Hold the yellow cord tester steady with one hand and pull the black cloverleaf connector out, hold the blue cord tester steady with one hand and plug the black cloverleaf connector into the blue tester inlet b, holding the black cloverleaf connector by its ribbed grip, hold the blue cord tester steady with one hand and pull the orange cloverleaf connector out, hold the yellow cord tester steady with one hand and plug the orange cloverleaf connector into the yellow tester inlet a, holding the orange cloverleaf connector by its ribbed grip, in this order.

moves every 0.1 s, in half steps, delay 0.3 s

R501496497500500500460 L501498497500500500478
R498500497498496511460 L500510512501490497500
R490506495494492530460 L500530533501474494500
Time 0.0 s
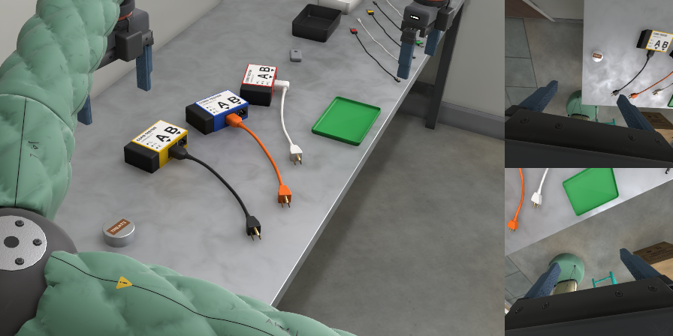C537 R584661559500600500557500582110e709581545 L457638475500600500557500582110e460602350

R488512496490488543460e560604518 L500544548502462492500
R489510498490488543460e553588508 L499544550502462492500
R487508494490488543474e548572500 L499542546503462491500
R486504490491488542500e546586501 L497542543503464491500
R489502490492488539500e538598504 L495536539505466492500
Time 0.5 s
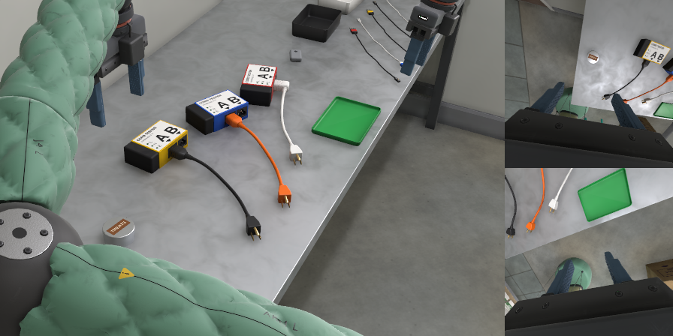C537 R582664560476597493549518585037e721599547 L457646484505600501538497593088e460606357

R493502493493490533500e529574500 L498532534503472493500
R494504494492492529500e521542496 L499528532501474494500
R493502493496492527500e515512493 L500524529502478496500
R493504493495492525500e513508494 L499524527502478496500
R494502494493492526500e508504495 L497526525501476494500
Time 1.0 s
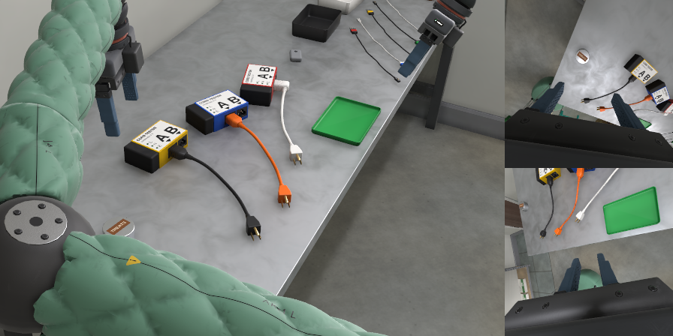C537 R578665558448584483532538587032e732616545 L456656495511599505510494599088e460611365

R487504494492492529500e504524502 L498532534503472493500
R454512492487490535500e485594529 L498550559503456491500
R424522490483486537500 L496566579504442488500
R420528495485490521500 L497568576503446486500
R430522495492496503500e425684549 L496552560502456489500e515536552
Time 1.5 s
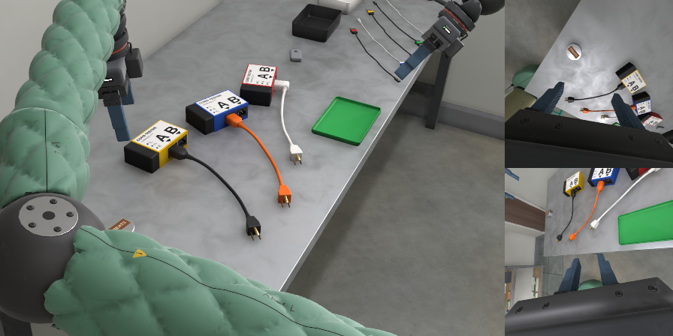C537 R573667557430567473514549586032e735618544 L456664505515598510484492598088e461616373

R440512492496500491500 L497538543505464492500
R441504490497500488500 L498530537504466495500
R432514491496500486500 L496540545505462492500
R414522496495502482500 L495556563502452489500
R397528495493502478500 L493566574504446488500e529546577
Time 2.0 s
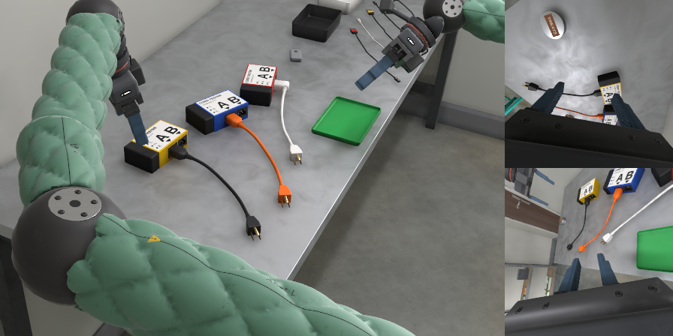C537 R556673557429561464508557582032e718657555 L455678521518597518446494584088e464624384

R385528496494502476500 L494560568504450488500
R378530491493500474500 L497544554503458491500
R372530490494500473500e315544513 L500522529502474496500
R373530492494500473500 L501506509
R372530490494502473500 L502496499503498501500
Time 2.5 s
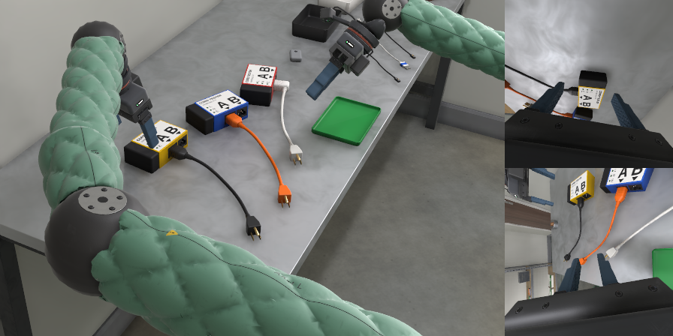C537 R528681556442571460520560578032e679681562 L453693537519594528417500555088e469633397

R371532493491502472500
R372532495491502472500
R378530496493502474500
R397526495496502479500
R421518496496500483500
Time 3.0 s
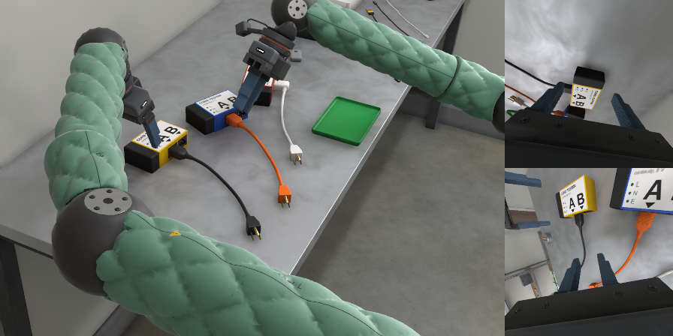C537 R495689555461580454535558573032e636684561 L453695539518594530414500551088e469634397

R458510498499502491500
R486502500501502497500
hold
hold
hold
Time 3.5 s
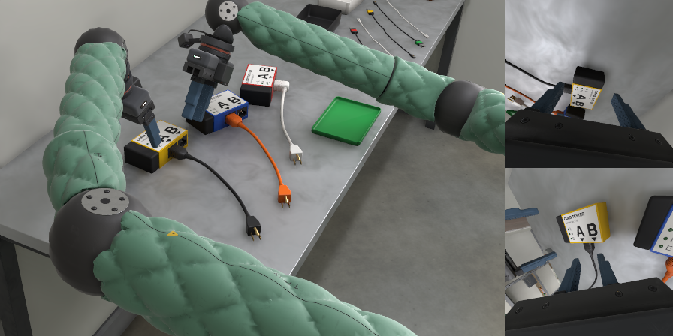C537 R478694554472583452543556571032e614681556 L453695539518594530414500551088e469633397

R501498497
hold
hold
R503494498 L502494496
R502492496 L504492495
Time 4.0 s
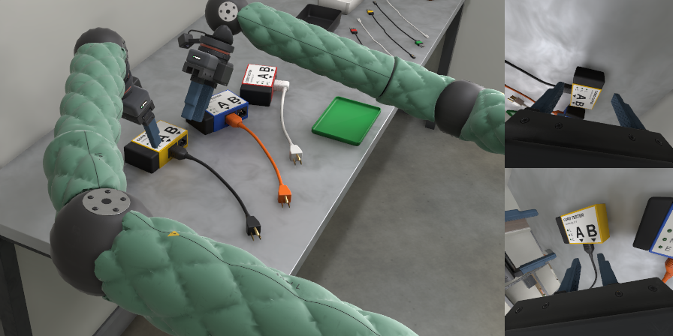C537 R478694554471583452542556571032e614681556 L453695539518594530414500551088e469633397

R502492496
hold
L501496497
hold
R499502496 L502500499
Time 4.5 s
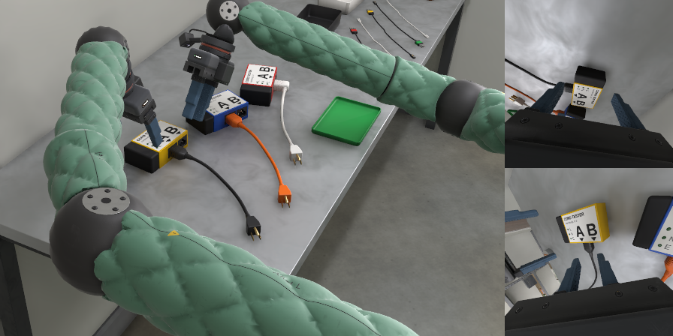C537 R478694554471583452542556571032e614681556 L454694539518594530414500551088e469633397

R494520483e482508490 L505520504
R486540471500498500500 L507540510
R483550466 L509552513
R484550468 L509550513498500501500
R486544471 L509544511e523536542
R488536474 L511534510e522532534
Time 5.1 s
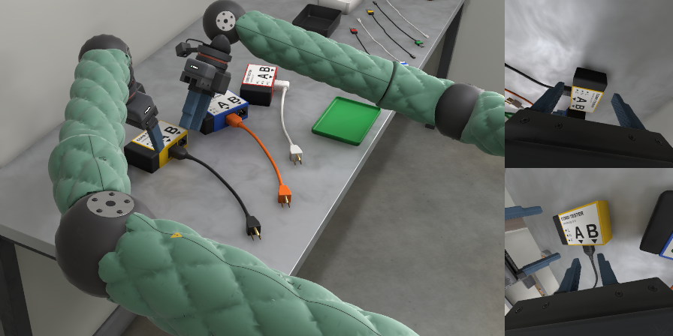C537 R476701550472583452542556572032e613684554 L455701541518594530414500551088e470637400

R492524481 L508522505e519528529
R495510489 L503510501e516526525
L499500498e515516523
Le514518522
R501496497 L501496497
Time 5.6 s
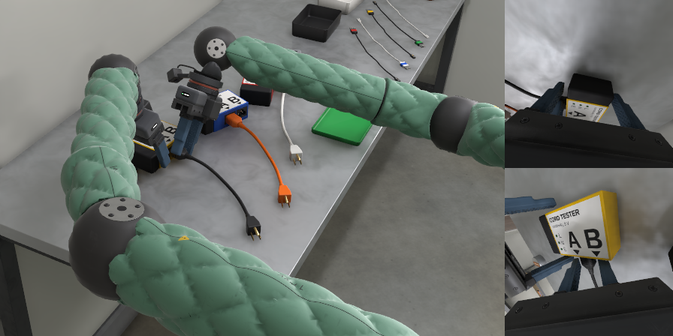C537 R473710545472583452542556572032e612688552 L456710544517594529414500551088e472641403

hold
hold
hold
R499496496 L499496496
L498496494
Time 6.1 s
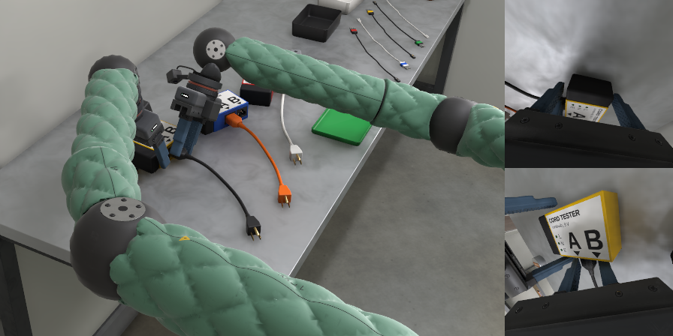C537 R473710545472583452542556572032e611688552 L456710544517594529414500551088e472641403

hold
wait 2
R501496497500500500468 L501496497500500500460
L501496497500500500460
L501496497502500499460
L501496497502500499460
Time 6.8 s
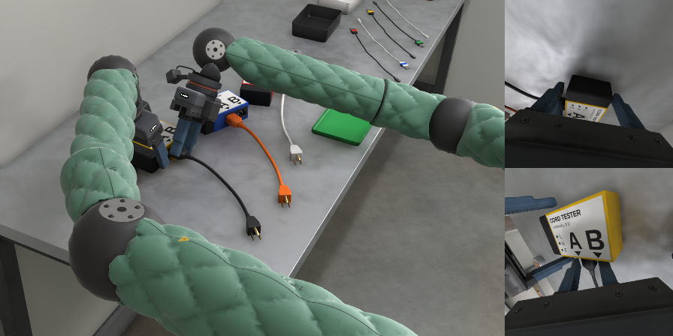C537 R473710545472583452542556572032e611688552 L456710543517594529414500551088e472641403

L501496497500500500490
L501496497500500500490
L501496497500500500490
hold
hold
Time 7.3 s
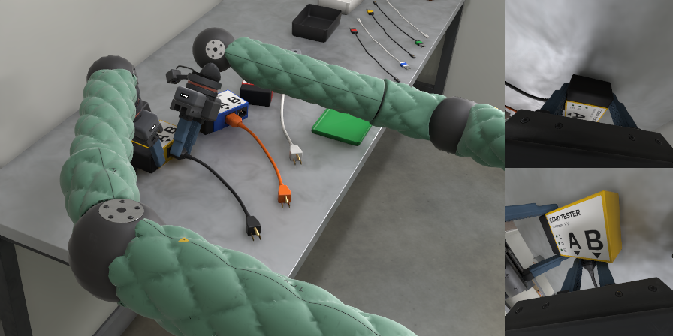C537 R472710545472583452542556572026e611689552 L456710543517594529414500551070e472641403

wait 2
R504496495499500498500 L501496497502498499500
R508496495 L501496497501496502500
R511496491499498498500 L499496498501494502500
R514496489499498498500 L497496499502492503500
R517496486
R519496485
R519494485 L496496501503496501500
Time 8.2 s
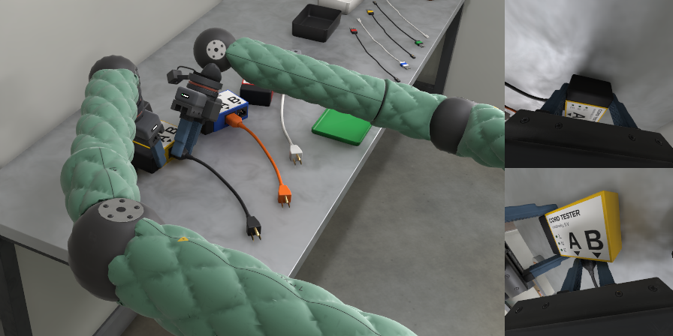C537 R473710545472583452542556571026e612689552 L456710543517594529414500551070e472641402

R516496487500500500500 L502496499502502499500
R513498491 L503496498499504498500
R512498492501502502500 L503496498499504498500
L502496496
hold
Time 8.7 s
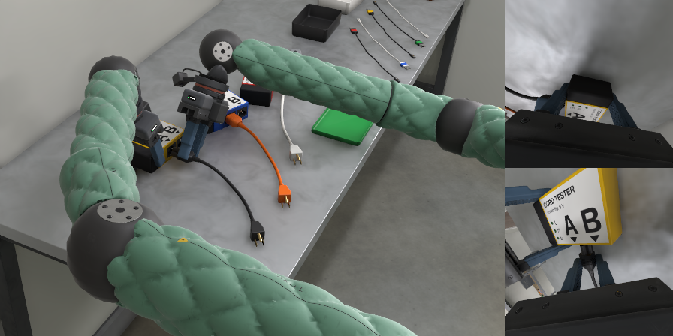C537 R477710542473583451542556571026e616690553 L456710543516594530413499550070e472641403

hold
hold
L501496497502500499518
hold
hold
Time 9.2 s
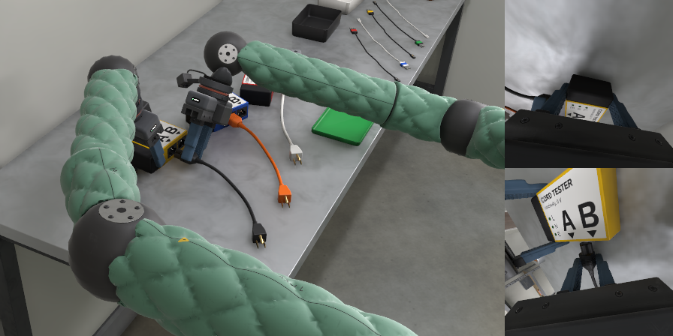C537 R478710541472583452542556571026e617690553 L456710543517594529414500551070e472641403

hold
R502492496 L501492497
R506470494 L500472493
R510442493499500498500 L499450491
R517412496493500490500e476460506 L500434493502502499500e511482517
R523394502487502480500 L507438503503506498500
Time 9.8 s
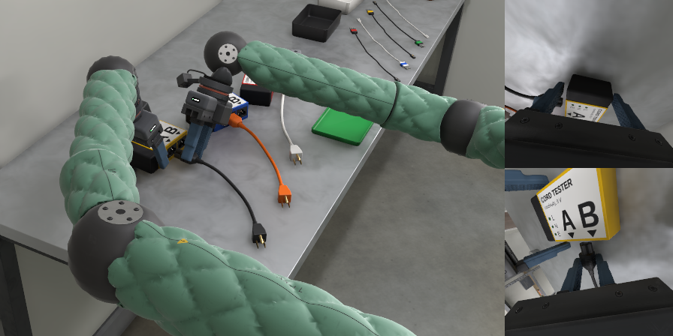C537 R478709541472583452542556571026e617690554 L456710543517594530414500551088e472641402

R529378512478506466500 L518456524509510496500
R534372516472508456500e442430499 L534482545515514493500
R541368523467510452500e457400511 L540498558515516490500
R553372527468510454500e486376523 L540500558518516491500
R575394535474514464500e530394531 L543500555518516491500
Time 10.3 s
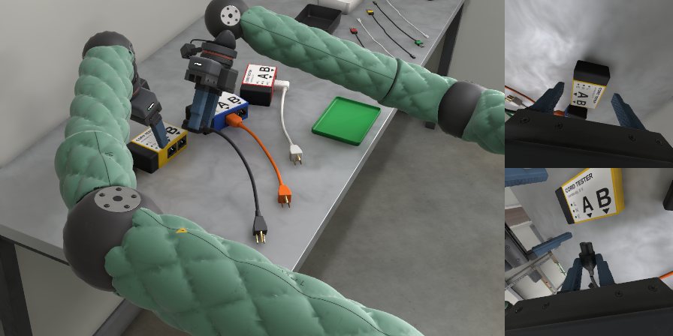C537 R484686542484581443554555563026e611677556 L458697546521592533417499555088e473638404

R592422538481518474500e559444528 L542498554518516491500
R603456541489520486500 L543498555516516492500
R602478543494520494500 L541504557516516492500
R589492538498518497500 L539502553518516491500
R570496526499514498500 L536502548516514492500
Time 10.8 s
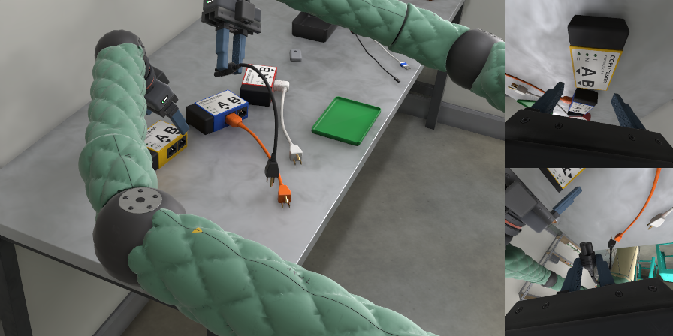C537 R501661551499568427577547543026e624656564 L468698561534585541425498566088e480646415

R541498512500508500500 L522498531511510495500
R521496503500504500500 L513496513
L504494499504502499500
R503496498 L506494498
hold
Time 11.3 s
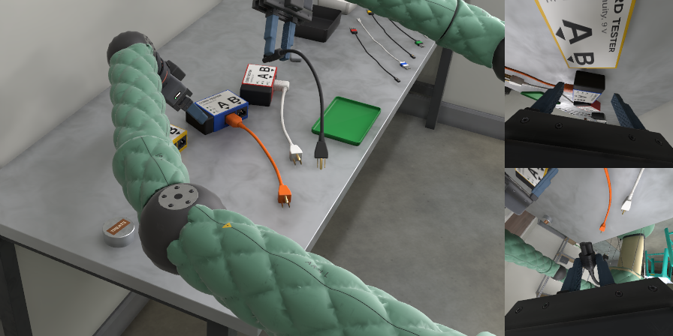C537 R519659559491568427582547533026e642658568 L476699573544577546433494574088e489652425

L502496496
L499496496
R499496496
hold
hold
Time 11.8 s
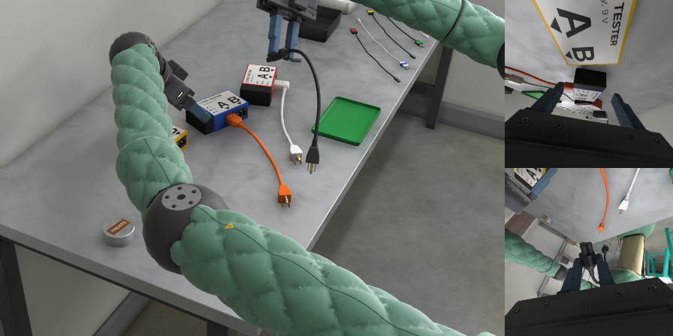C537 R520659559491567427582547533026e642658568 L477699574545577546434493575088e489653425

R501496497
hold
hold
hold
hold
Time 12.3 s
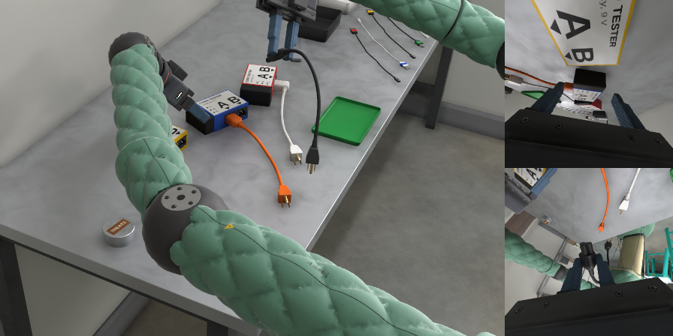C537 R519659559491568427582547533026e642658568 L477699574545576547434493575088e489653425

hold
hold
hold
hold
hold
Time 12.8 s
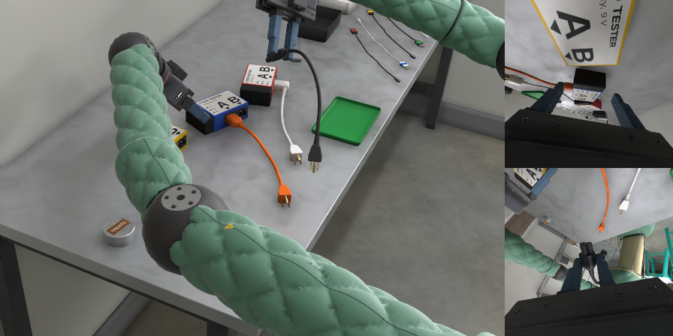C537 R519659559491567427582547533026e642658568 L477699574545576547434493575088e489653425

hold
hold
hold
hold
hold
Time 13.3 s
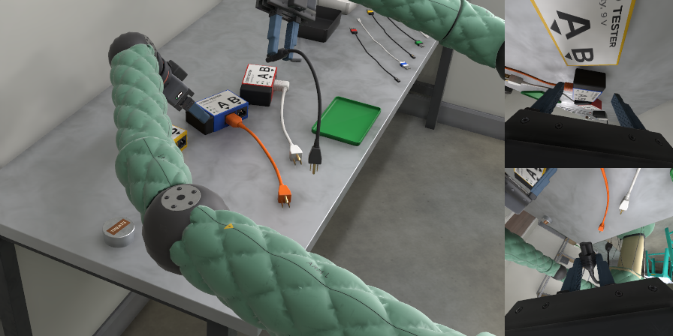C537 R519660559491568427582547533026e642658568 L477699574545576547434493575088e489653425

hold
hold
hold
hold
hold
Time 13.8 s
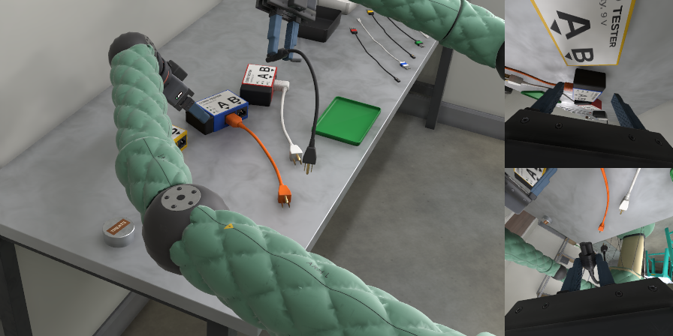C537 R519660559491568427582547533026e642658568 L477699574545576547434493575088e489653425

hold
hold
hold
hold
hold
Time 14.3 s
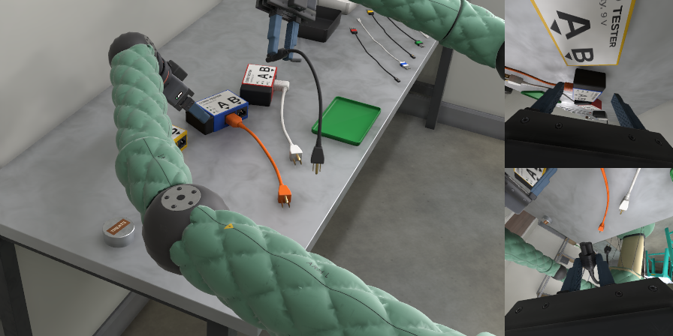C537 R519659559491568427582547533026e642658568 L477699574545576547434493575088e489653425

hold
hold
hold
hold
hold
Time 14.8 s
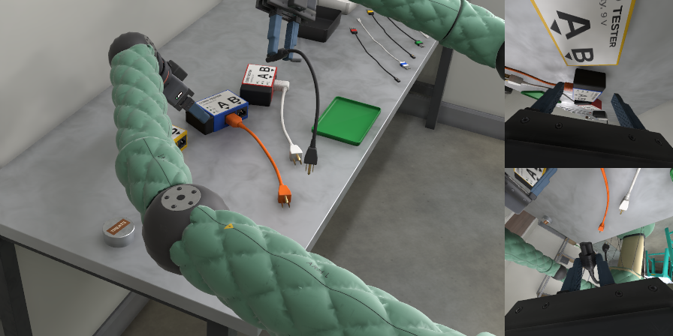C537 R519660559491568427582547533026e642658568 L477699574545576547434493575088e489653425

hold
hold
hold
hold
hold
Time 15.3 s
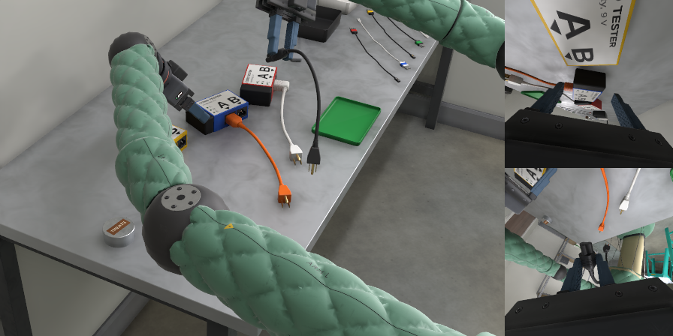C537 R519660559491568427582547533026e642658568 L477699574545576547434493575088e489653425

hold
hold
hold
hold
hold
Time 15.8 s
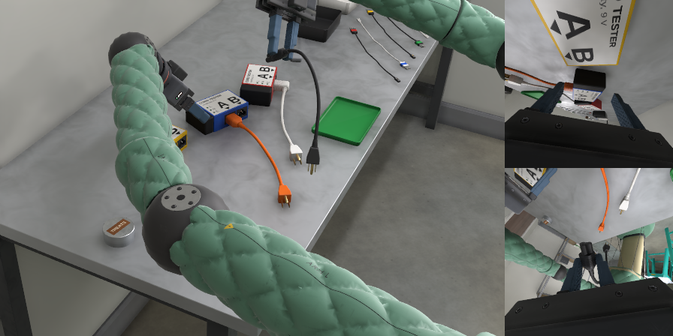C537 R519660559491568427582547533026e642658568 L477699574545576547434493575088e489653425

hold
hold
hold
hold
hold
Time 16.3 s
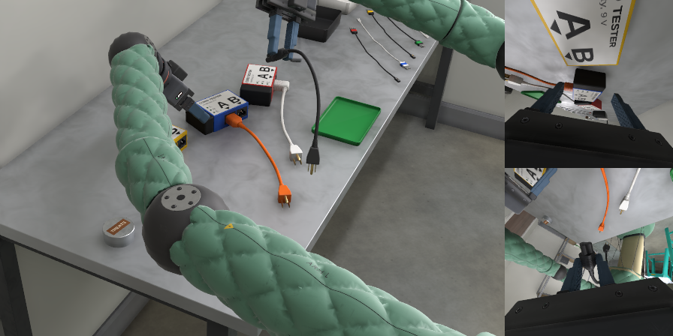C537 R519660559491568427582547533026e642658568 L477699574545576547434493575088e489653425

hold
R499528503513502513500 L509508503
R496564512529502526500 L518522512e548510548
R491596527540502536500e545530499 L525530520e558516556
R481610541542500539500e541534497 L521526517
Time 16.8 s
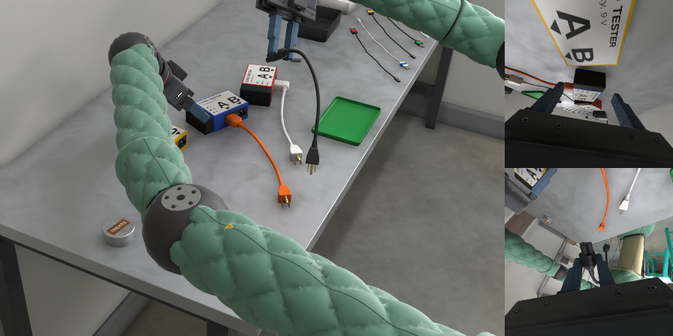C537 R519661559489569429581548534026e644658568 L477700574545576547434493575088e489653426

R473610551537500535500 L520528513
R467608555532502527500 L517526511
R467602552526502521500 L512518507
R470600546521500517500 L508506502
R479590530513500513500e487538492 L505498497
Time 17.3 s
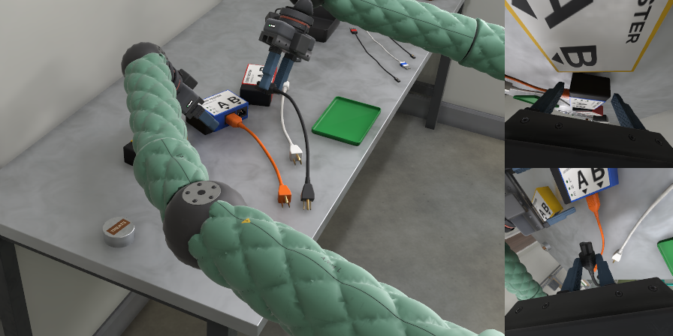C537 R514689570466582454565556551026e654666567 L482708579545576547434493575088e496656432

R486574516
R493542507
R495516503
R497498502503502501500
hold
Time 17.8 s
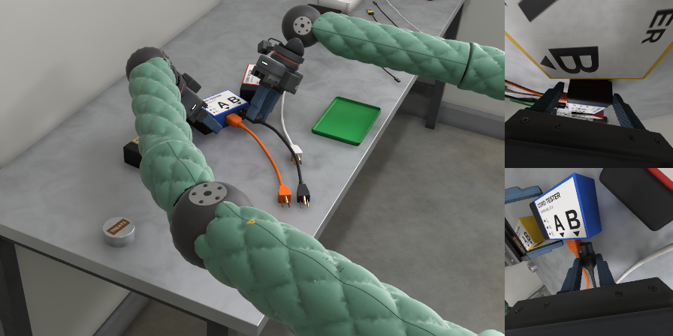C537 R509710577459582461561557556026e654674566 L483709580545576547434493575088e497657432

L504496495
hold
hold
L501494494500500500460
L501494494500500500460
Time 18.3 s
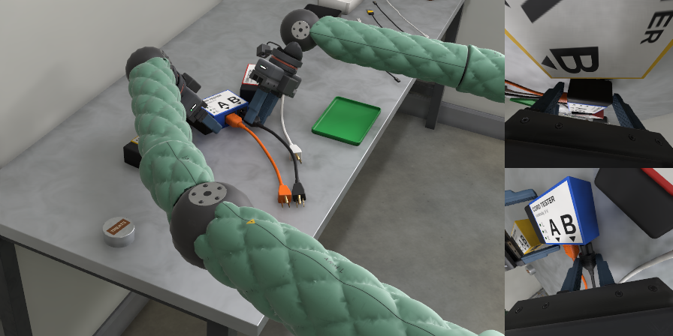C537 R509710578458583462561556556026e654674566 L483710580545576547434493575088e497657432

L501494494500500500460
L501496494500500500460
L504496495500500500490
L503496493501500502490
L501496494501500502490
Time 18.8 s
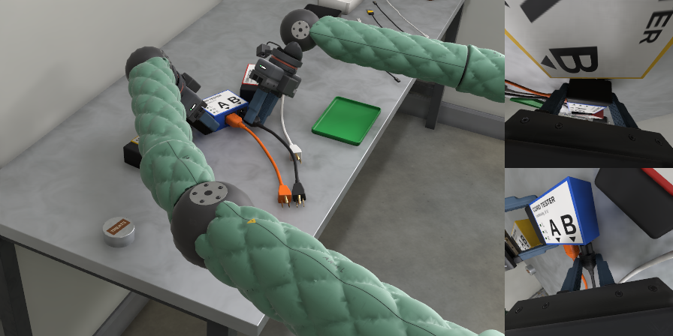C537 R509710578458583462561556556026e654674566 L483709580545576546434494575071e497657433

L501496494
hold
hold
hold
hold
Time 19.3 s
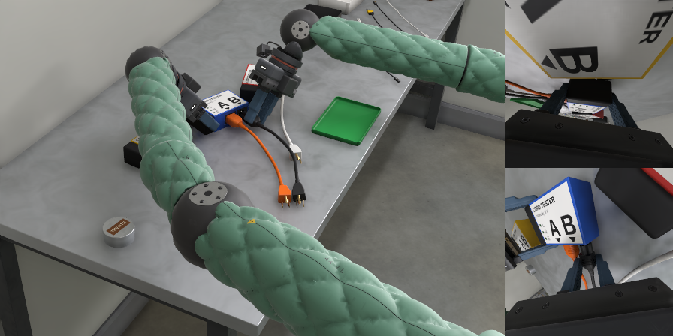C537 R509710578458583462561556556026e654674566 L483709580545576546434493575071e497657433

R498496501
R495496503501500497500
R493494504
R494494502
R495496503
R495496503
hold
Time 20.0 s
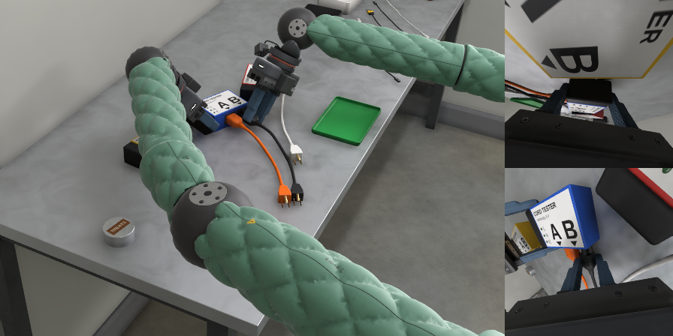C537 R508710579460583462562555556026e652673566 L483709580545576546434493575071e497657433

R499496498 L504496495500500500500
L504496495
hold
R499496498
R496496501501500502500 L506496494500504500500
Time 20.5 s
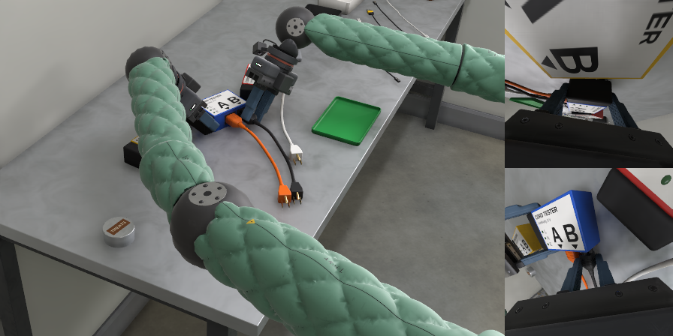C537 R507710580460583462562555556026e651673566 L483709580545576546434494574071e497657433

R492496505 L506496491500506500500
R489496509502502503500 L510496489499510498500
R488496510 L512496485497514499500
R489496509 L516496485497518499500
R488496510504502502500 L518496484497518499500
R489496509 L520498482497518499500
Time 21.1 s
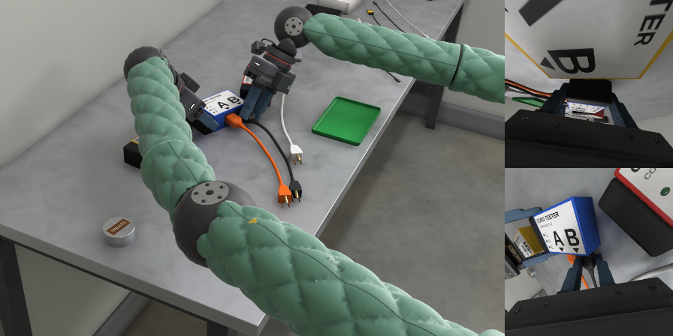C537 R506710581459583463561556556026e650674565 L482709580547576545435495576071e498657434

hold
R494496502 L515498490498508501500
R497496499501502502500 L511498495501498502500
R499496496498502501500 L507498500501492502500
R502496492497500499500 L504498502501488502500
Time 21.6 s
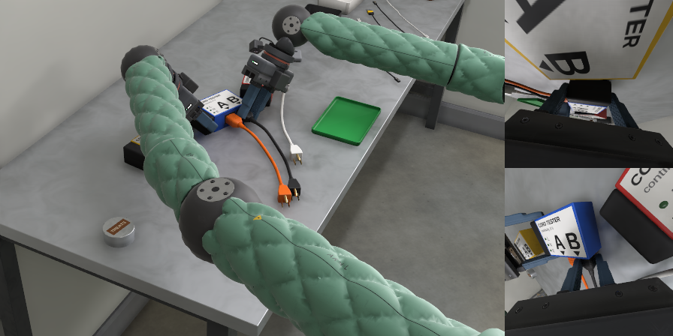C537 R505710582459583463561555557026e649674565 L482709579548576543438495578072e499657435

hold
R501496494 L504496499503496501500
R498496494500500500500
hold
hold
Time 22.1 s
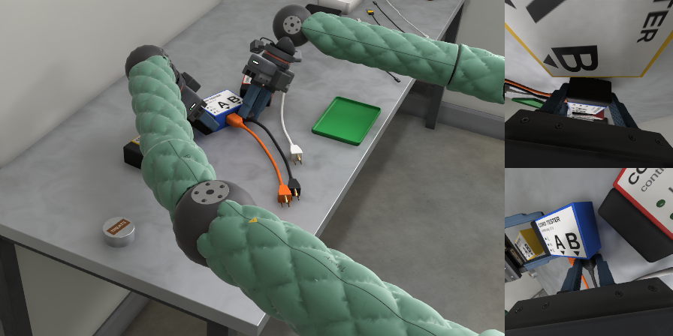C537 R505710582459583462561556556026e649674565 L483709580545577545435494575071e498657433

hold
R498496494500498500510 L503498498503498501517
R498496494500498500506
hold
hold
R504492499 L499488491
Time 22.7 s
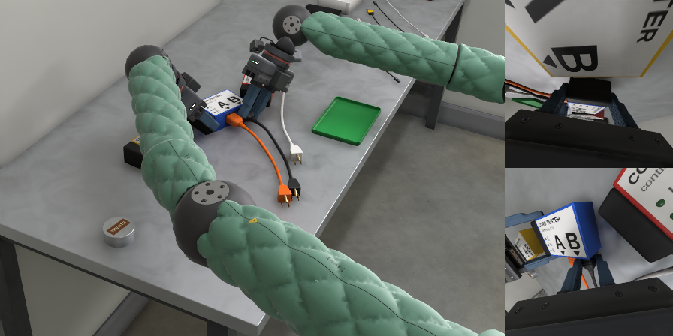C537 R505710582460583462562555556027e648674565 L483710580545577545434494575088e498657433

R515470509 L488470482
R526444521500504500540 L475448469503502501460e496478498
R528428532496518493540 L474434460507512507460
R523428535490534485540 L483434459514528517460
R504452528485554477540e479472504 L506458472522548526460
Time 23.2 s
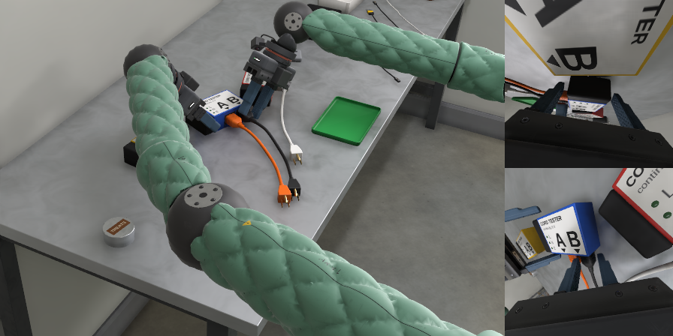C537 R507705584459583462562556556032e650672566 L480705578545577546434493575088e493655429

R489476524482568469500 L525482486527560535478
R481492519480574465500 L538498497531566537500
R479492516478576466500 L536496496531568537500
R481490515478576466500 L537496495531568537500e525506527
R483488514480578465500 L537492495531568540500e524500525
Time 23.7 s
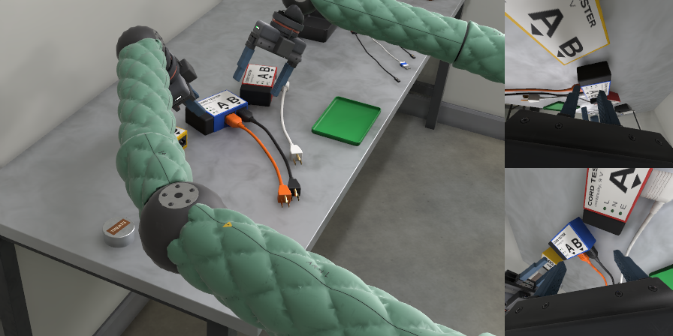C537 R508695592462587470589543512088e648664567 L482697573544578543474465590033e488651424

R483488514480576465500 L534492494531566540500e521502525
R484488513481574467500 L534494494531566537500e520508523
R486490511484562472500 L528496496524554530500
R491492508489548479500 L522496497517540522500
R495492503492526488500 L512496497510524512500
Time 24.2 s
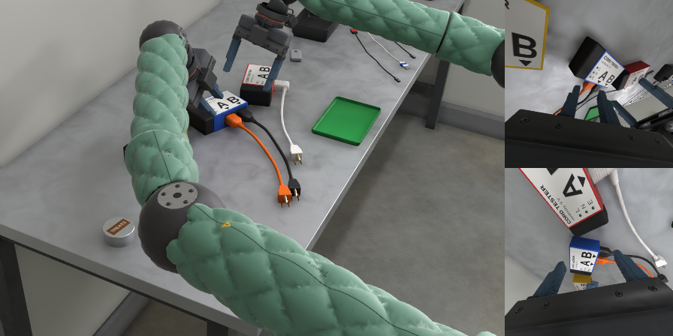C537 R503694596471593476583512445088e638659567 L491696572542582539541444572033e488651424

R499496498498510497500 L505496497506510506500
R501496497
hold
hold
hold
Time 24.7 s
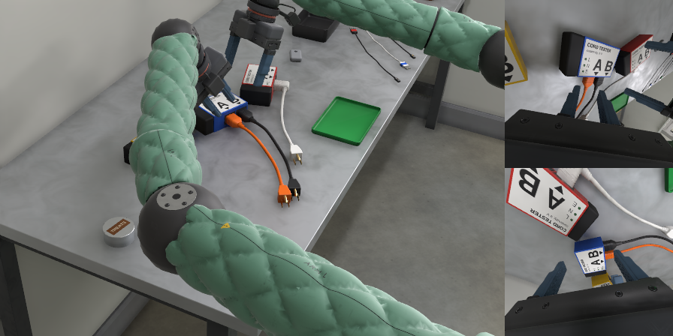C537 R502693598475594476569500427088e634658566 L494696572540583539560444557033e488651424

R495512492e475506495 L508514502
R491528487 L517532508
R489538486 L521542515
R490538488 L520538516
R489534486 L523536516
R491530487500502500500 L519532511500500500500
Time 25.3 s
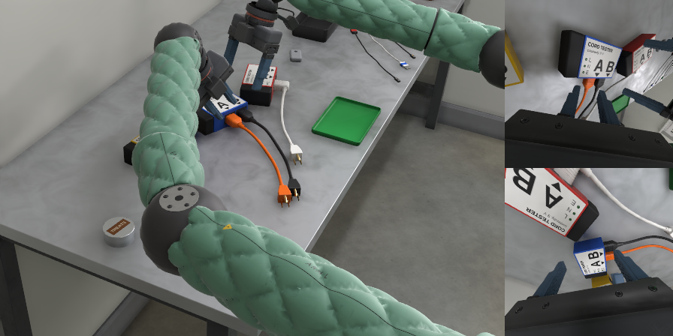C537 R501697596475594476569500427088e633660566 L496701573541583538560444557033e490654426

R495520489 L514520507
R498508494 L507508503
R499500496
hold
hold
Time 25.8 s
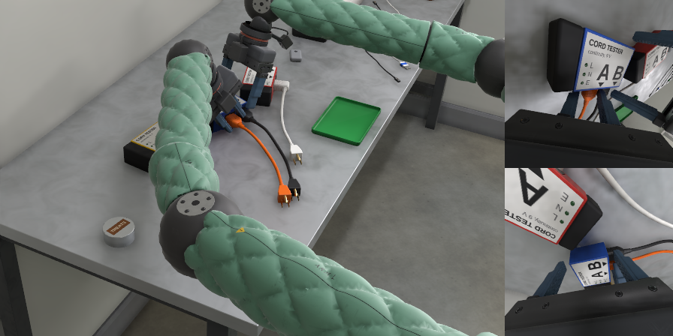C537 R498706594475594476568500427088e632663565 L500710578541583538560444557033e494658430

hold
R499494498500500500460 L501496497500500500468
R501494497500500500460
R501496497500500500460
R501496497500500500460
R501496497500500500490
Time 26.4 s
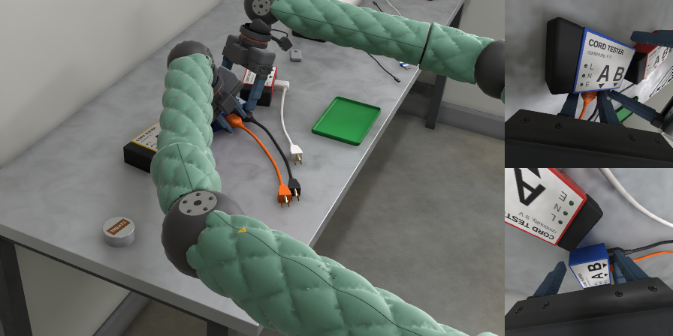C537 R498706594475594476568500427074e632663565 L500710578541583538560444557033e494659430

R501496497500500500490
R501496497500500500490
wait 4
R501496497503500501500 L505496492
R500496500503502501500 L508496490500500500500
R500496500504506502500 L510496486499502498500
R498496504505508504500 L512496485
L517496482e510504512
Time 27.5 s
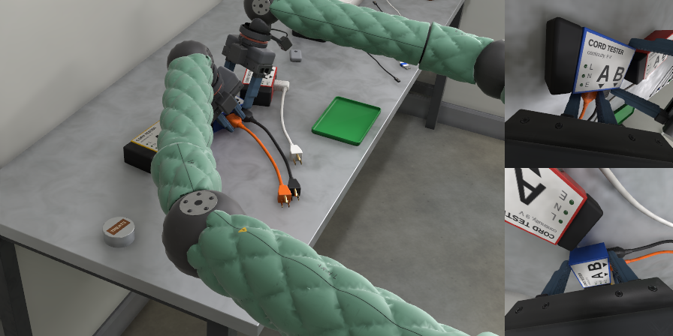C537 R498706594475594477568500427070e632663565 L500710578541583538560444557026e494659429

L519496481
R498496504504504502500 L517496482
R501498497500498500500 L514496484500500500500
R502498496499496498500 L510496486
R502498496498496497500 L508496487501498502500
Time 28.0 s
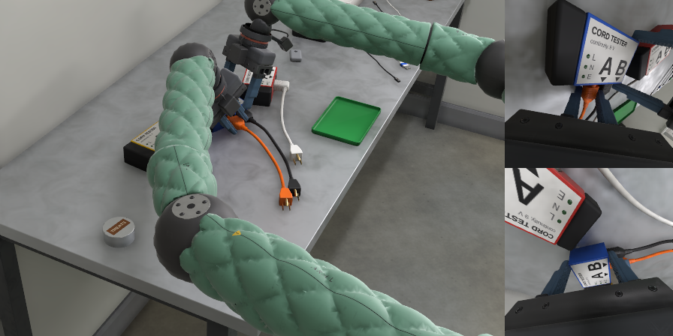C537 R498706595473594479566502425070e633663565 L503710575541583538560444557026e491659427

R502496496499496498500
hold
R502496496
hold
R501496497500500500518 L502496496
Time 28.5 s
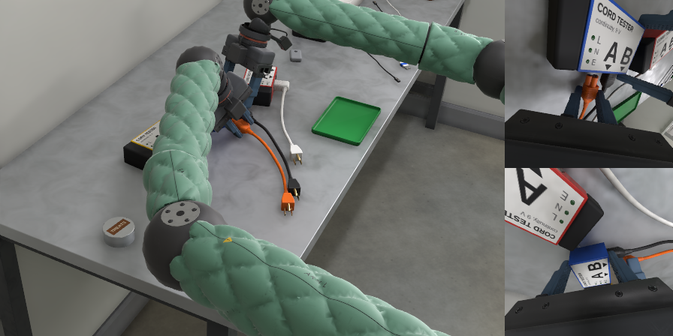C537 R498706594475594477568500427070e632663565 L505710573540583538560444557026e489659424

hold
hold
hold
R501490497 L501490497
R506464501 L503468493
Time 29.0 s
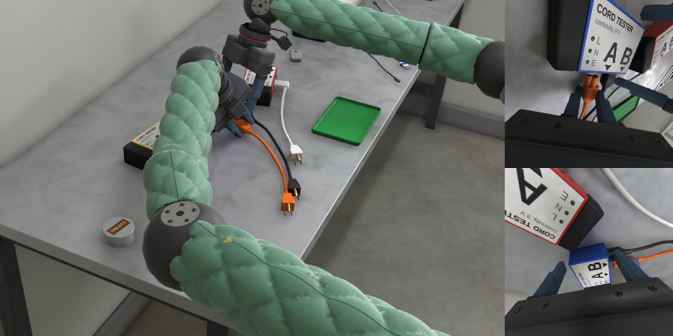C537 R498706594475594476568500427088e632663565 L505710573541583538560444557026e489659424

R506436501e481474500 L503444486
R484428479500494500500 L484436465500494500500
R456444450500486500500 L462448441500486500500e461482454
R430472426500480500500 L439470425502480499500e448490434
R422496420500480500500 L432488420501480497500e450500427
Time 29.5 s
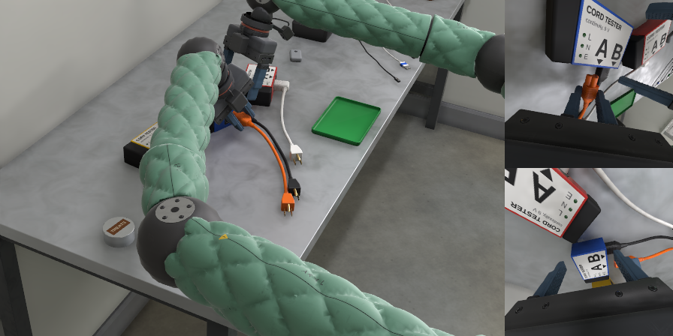C537 R498697594475594476569500428088e631658566 L504702570540583539560445558026e485655421

R418508417500478500500 L430498422499480498500e457508430
R419508416500478500500 L431498423499478498500e460508428
R424504420500480500500 L437494429500480500500e467508438
R438502433500484500500 L448494438500484500500e476504451
R460500457501490502500 L468496459
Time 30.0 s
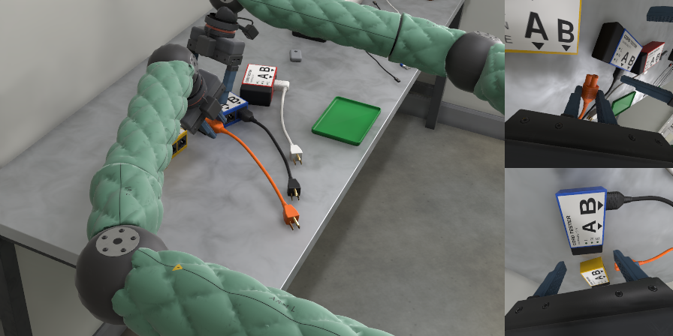C537 R478695575480594472582500442088e612658560 L487699551532583546548444568026e470651398

R481500479501496502500 L483498478500496500500
R496496493
L498496497
hold
hold
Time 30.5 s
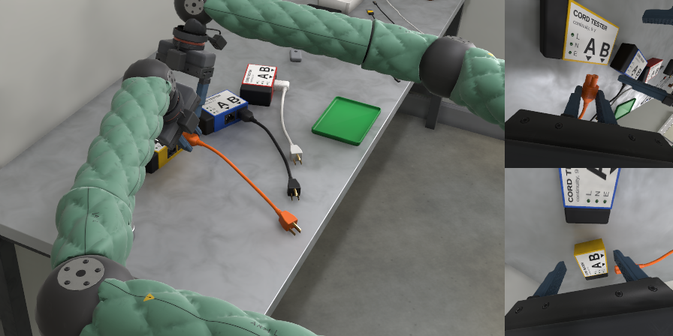C537 R468696565482594470586500449088e602659556 L479699543529583548542444571026e465651389

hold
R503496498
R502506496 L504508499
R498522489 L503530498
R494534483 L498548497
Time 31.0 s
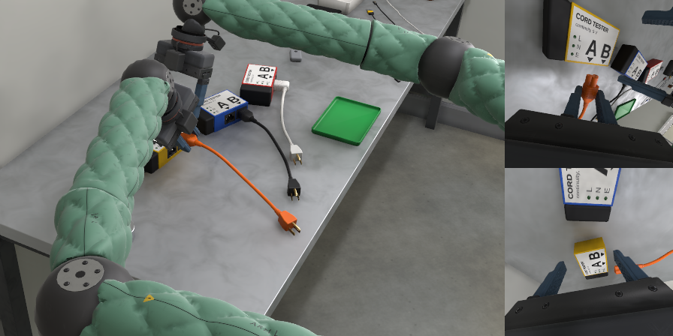C537 R468696565482594471586500449088e602659556 L479699542529583548542444571026e465651388

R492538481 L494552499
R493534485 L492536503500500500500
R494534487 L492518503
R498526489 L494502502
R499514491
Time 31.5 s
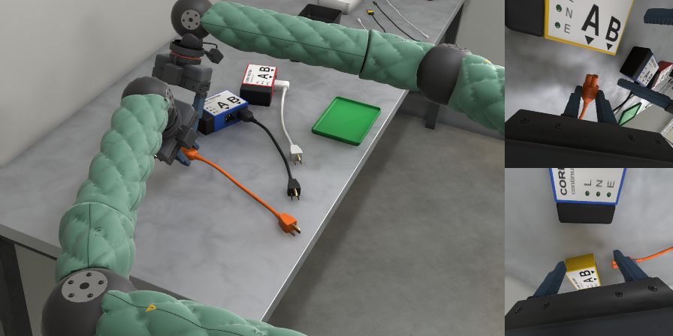C537 R467704562482594470586500449088e602663555 L478709543529583548542444571026e466657389

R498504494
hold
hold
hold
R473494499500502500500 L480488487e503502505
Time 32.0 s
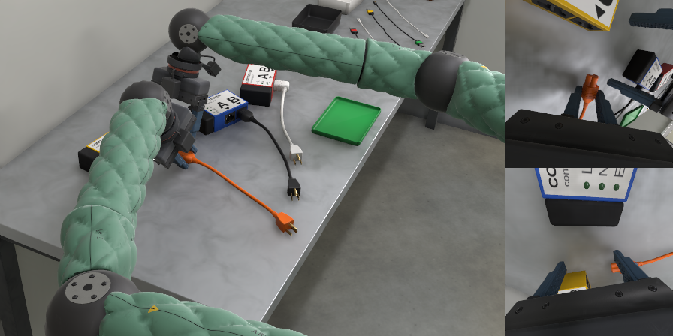C537 R466709561482594471586500449088e601666555 L477710543529583548542444571026e467658390

R442492499500504500500 L458482475500502500500e499500498
R421490489502504499500 L430486462500504500500e497508488
R421494482502506499500 L422500460500506500500e500520493
R436498468 L424506468e503520505
R457500459 L446506483500502500500
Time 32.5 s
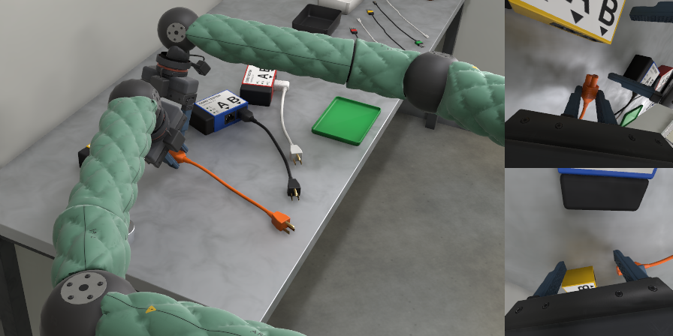C537 R457709561482594471585500447088e591664550 L470708540530583547543444571026e465656387

R479498468 L471502495
R492496481 L486496500
hold
R498496494 L498496497
R501498497 L501496497
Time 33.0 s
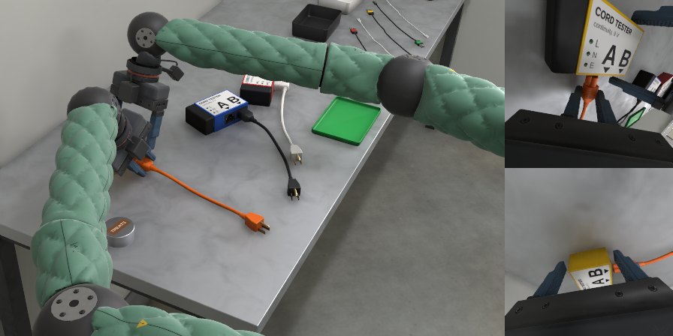C537 R447709555482594471584500445088e582663544 L457710536531583547544444570026e465658385

R501496497
L502496499
hold
hold
L502498499
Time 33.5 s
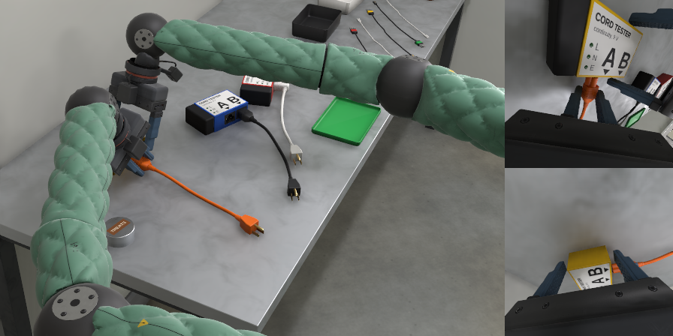C537 R446709554481594471584500445088e581663544 L457710536531583547544444570026e465658385

hold
hold
R503496498
hold
R501496497500500500460
R501496497500500500460
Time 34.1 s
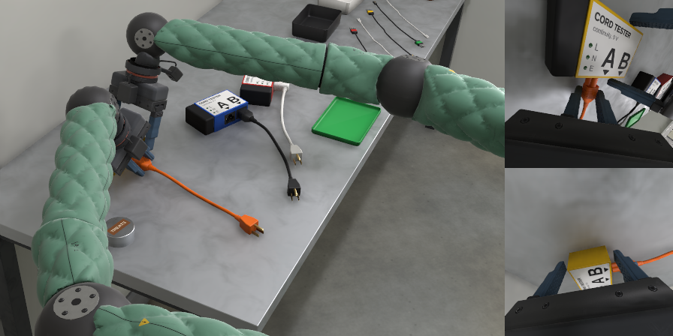C537 R446709554481594471584500445088e582663544 L457710536531583547544444570026e465658386

R501496497500500500460
hold
R501496497500500500460
R501496497500500500490
R502496496500500500490
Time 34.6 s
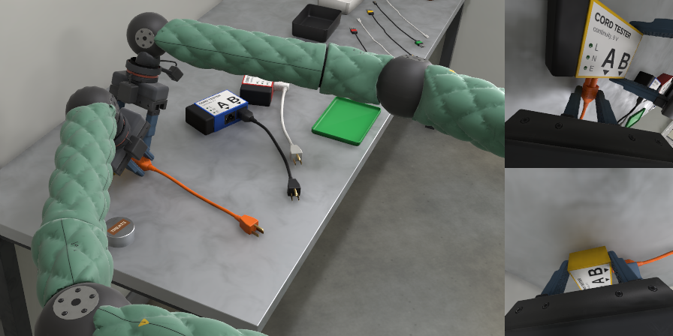C537 R446709554482594471584500446070e582663544 L457710536531583547544444570026e465658385

R502496496500500500490
hold
R501496497
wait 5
R499496496
hold
hold
hold
L499494498
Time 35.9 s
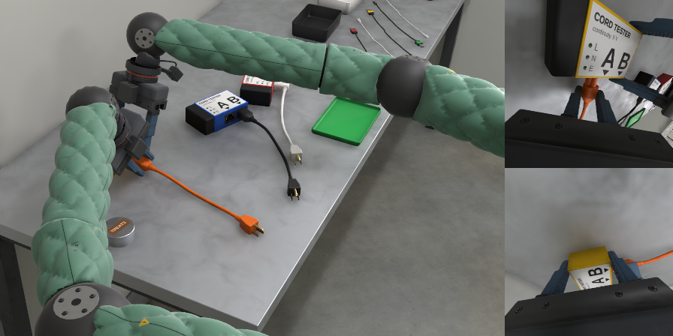C537 R446709554482594471584500446070e581663544 L457710536531583547544444570026e465658386

L496494501
L494494502
L494496502
L494496502
L494498502
L494498502
hold
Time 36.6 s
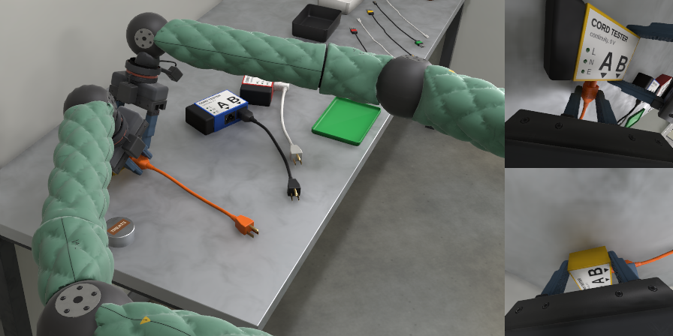C537 R446709554481594471584500445070e581663544 L456710537531583546545444570026e465658387

hold
hold
L500496493
L504498488
L505498490
hold
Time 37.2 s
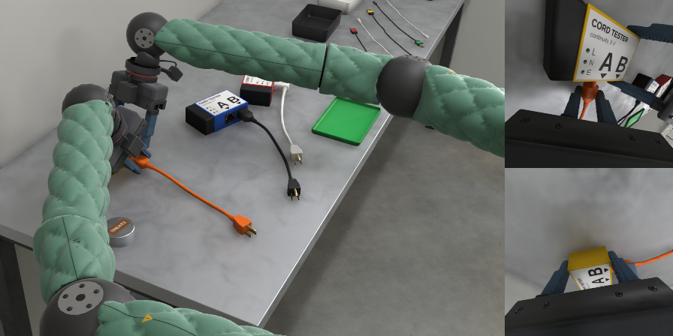C537 R446709555481594472583500445070e581663544 L455710538531583546545444570026e465658387

L500496500
L496496501
L494496502
L494496502
hold
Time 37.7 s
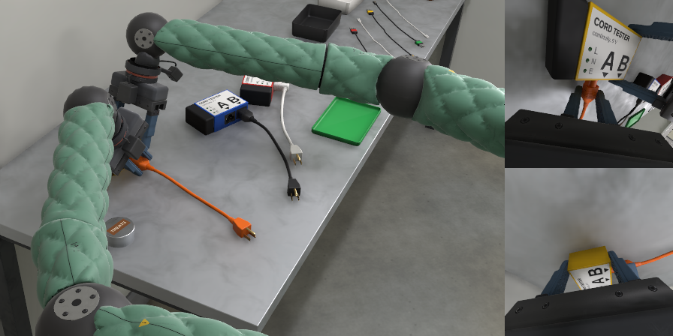C537 R446709554482594471584500446070e581663544 L456710537531583547544444570026e465658386

hold
hold
R502496496500498500500 L496496501
R504496495499496498500 L491496504500498500500
R507496493499494498500 L487496506501498502500
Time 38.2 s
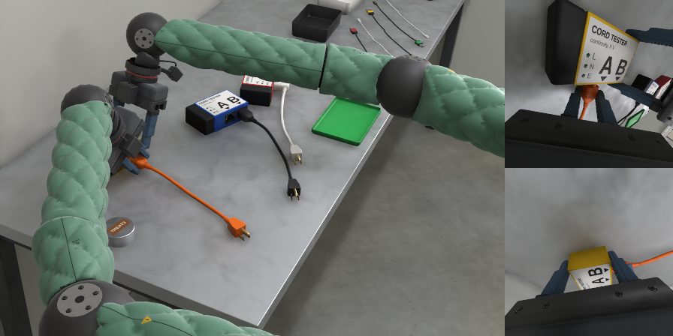C537 R446709554481594471584500445070e581663544 L455710537530583547544444570026e465659387

R509496492498492497500 L486496504502498503500
R511496491 L486496504
R510496489497490495500 L483496506502496503500
R511498491 L484496505
hold
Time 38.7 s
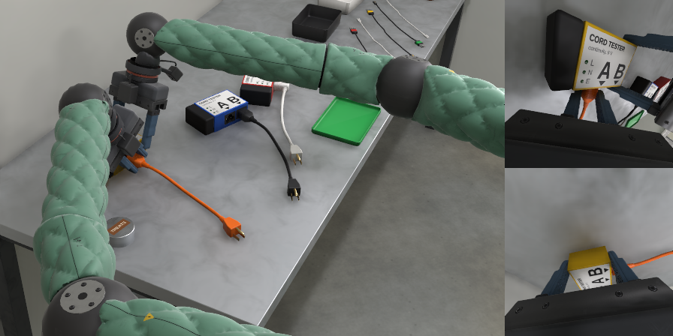C537 R447709554482594471584499446070e581663544 L453710539530583547545444570026e466659389

R508498490498496497500 L491496501
R503498493499498498500e474496481 L494496499501498502500
R499498496500502500500 L498496497500498500500e510506522
R499498498501504502500 L499496496499500498500e511504524
hold
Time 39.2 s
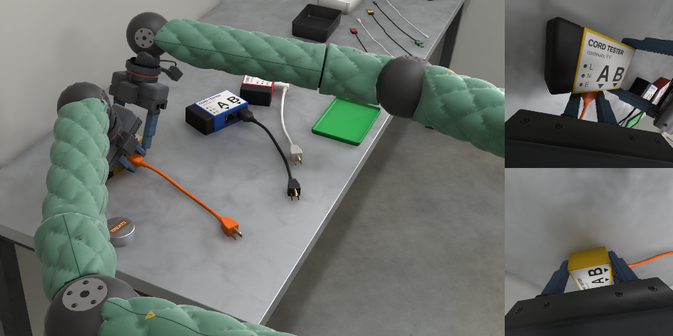C537 R447709554482594470585499447070e581663544 L452710539530583546545445570026e466659389

hold
hold
R499498498501502502518 L501498497500498500510
L501498497500498500506
R501496497
hold
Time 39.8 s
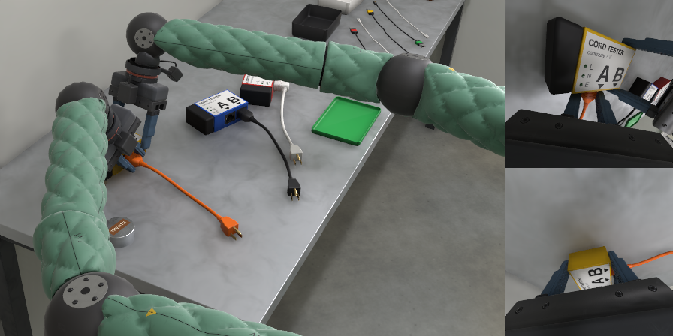C537 R446709554482594471584499446075e582662544 L452710539531583546544445570029e466658390

R504482502 L497484492
R508458509 L490462480
R515428516 L483436466
R521410517 L482418457e490472480
R523400514 L486406457e490466480
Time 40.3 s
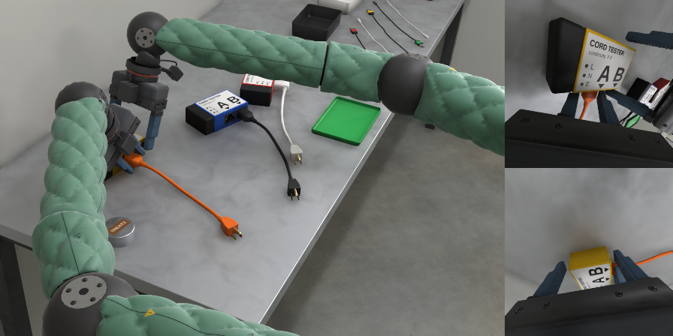C537 R447706555481594471584500445088e582661545 L451707538531583546544445571032e466657388

R523396506 L494402461e492464484
R522406500 L501412468e496472493
R519424500 L503428475e498476494
R512452497 L504454483
R505476497 L501476490
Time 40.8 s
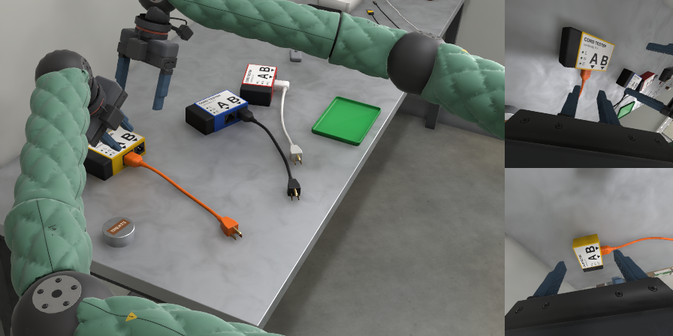C537 R452682558481594471584501445088e586651549 L448686528530583547544445571032e461646378

hold
hold
hold
hold
hold
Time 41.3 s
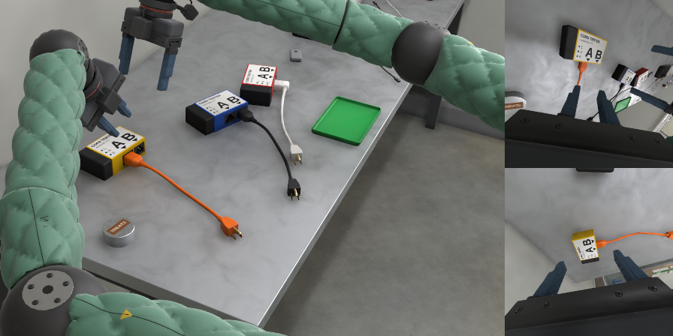C537 R454677559481594471584500445088e587649549 L448680526531583546544445571032e460643377

hold
L501496497
hold
hold
hold
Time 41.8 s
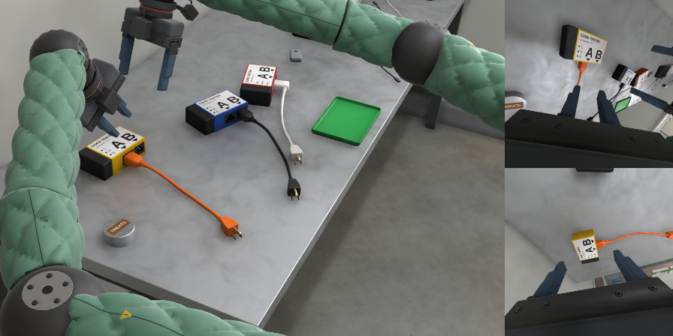C537 R454677559481594471584500445088e587649549 L449680526531583546544445571032e460643376

hold
hold
hold
hold
hold
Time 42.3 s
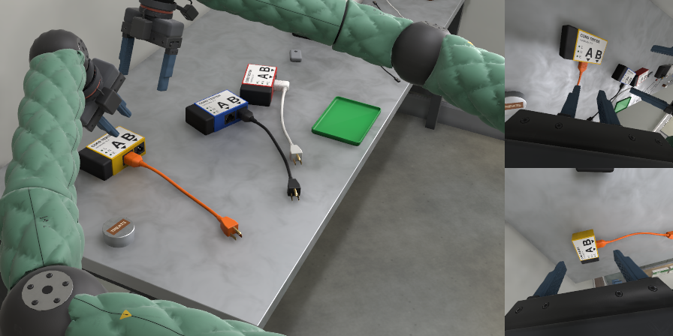C537 R454677559481594471584500445088e587649549 L448680526531583546544445571032e460643377

done
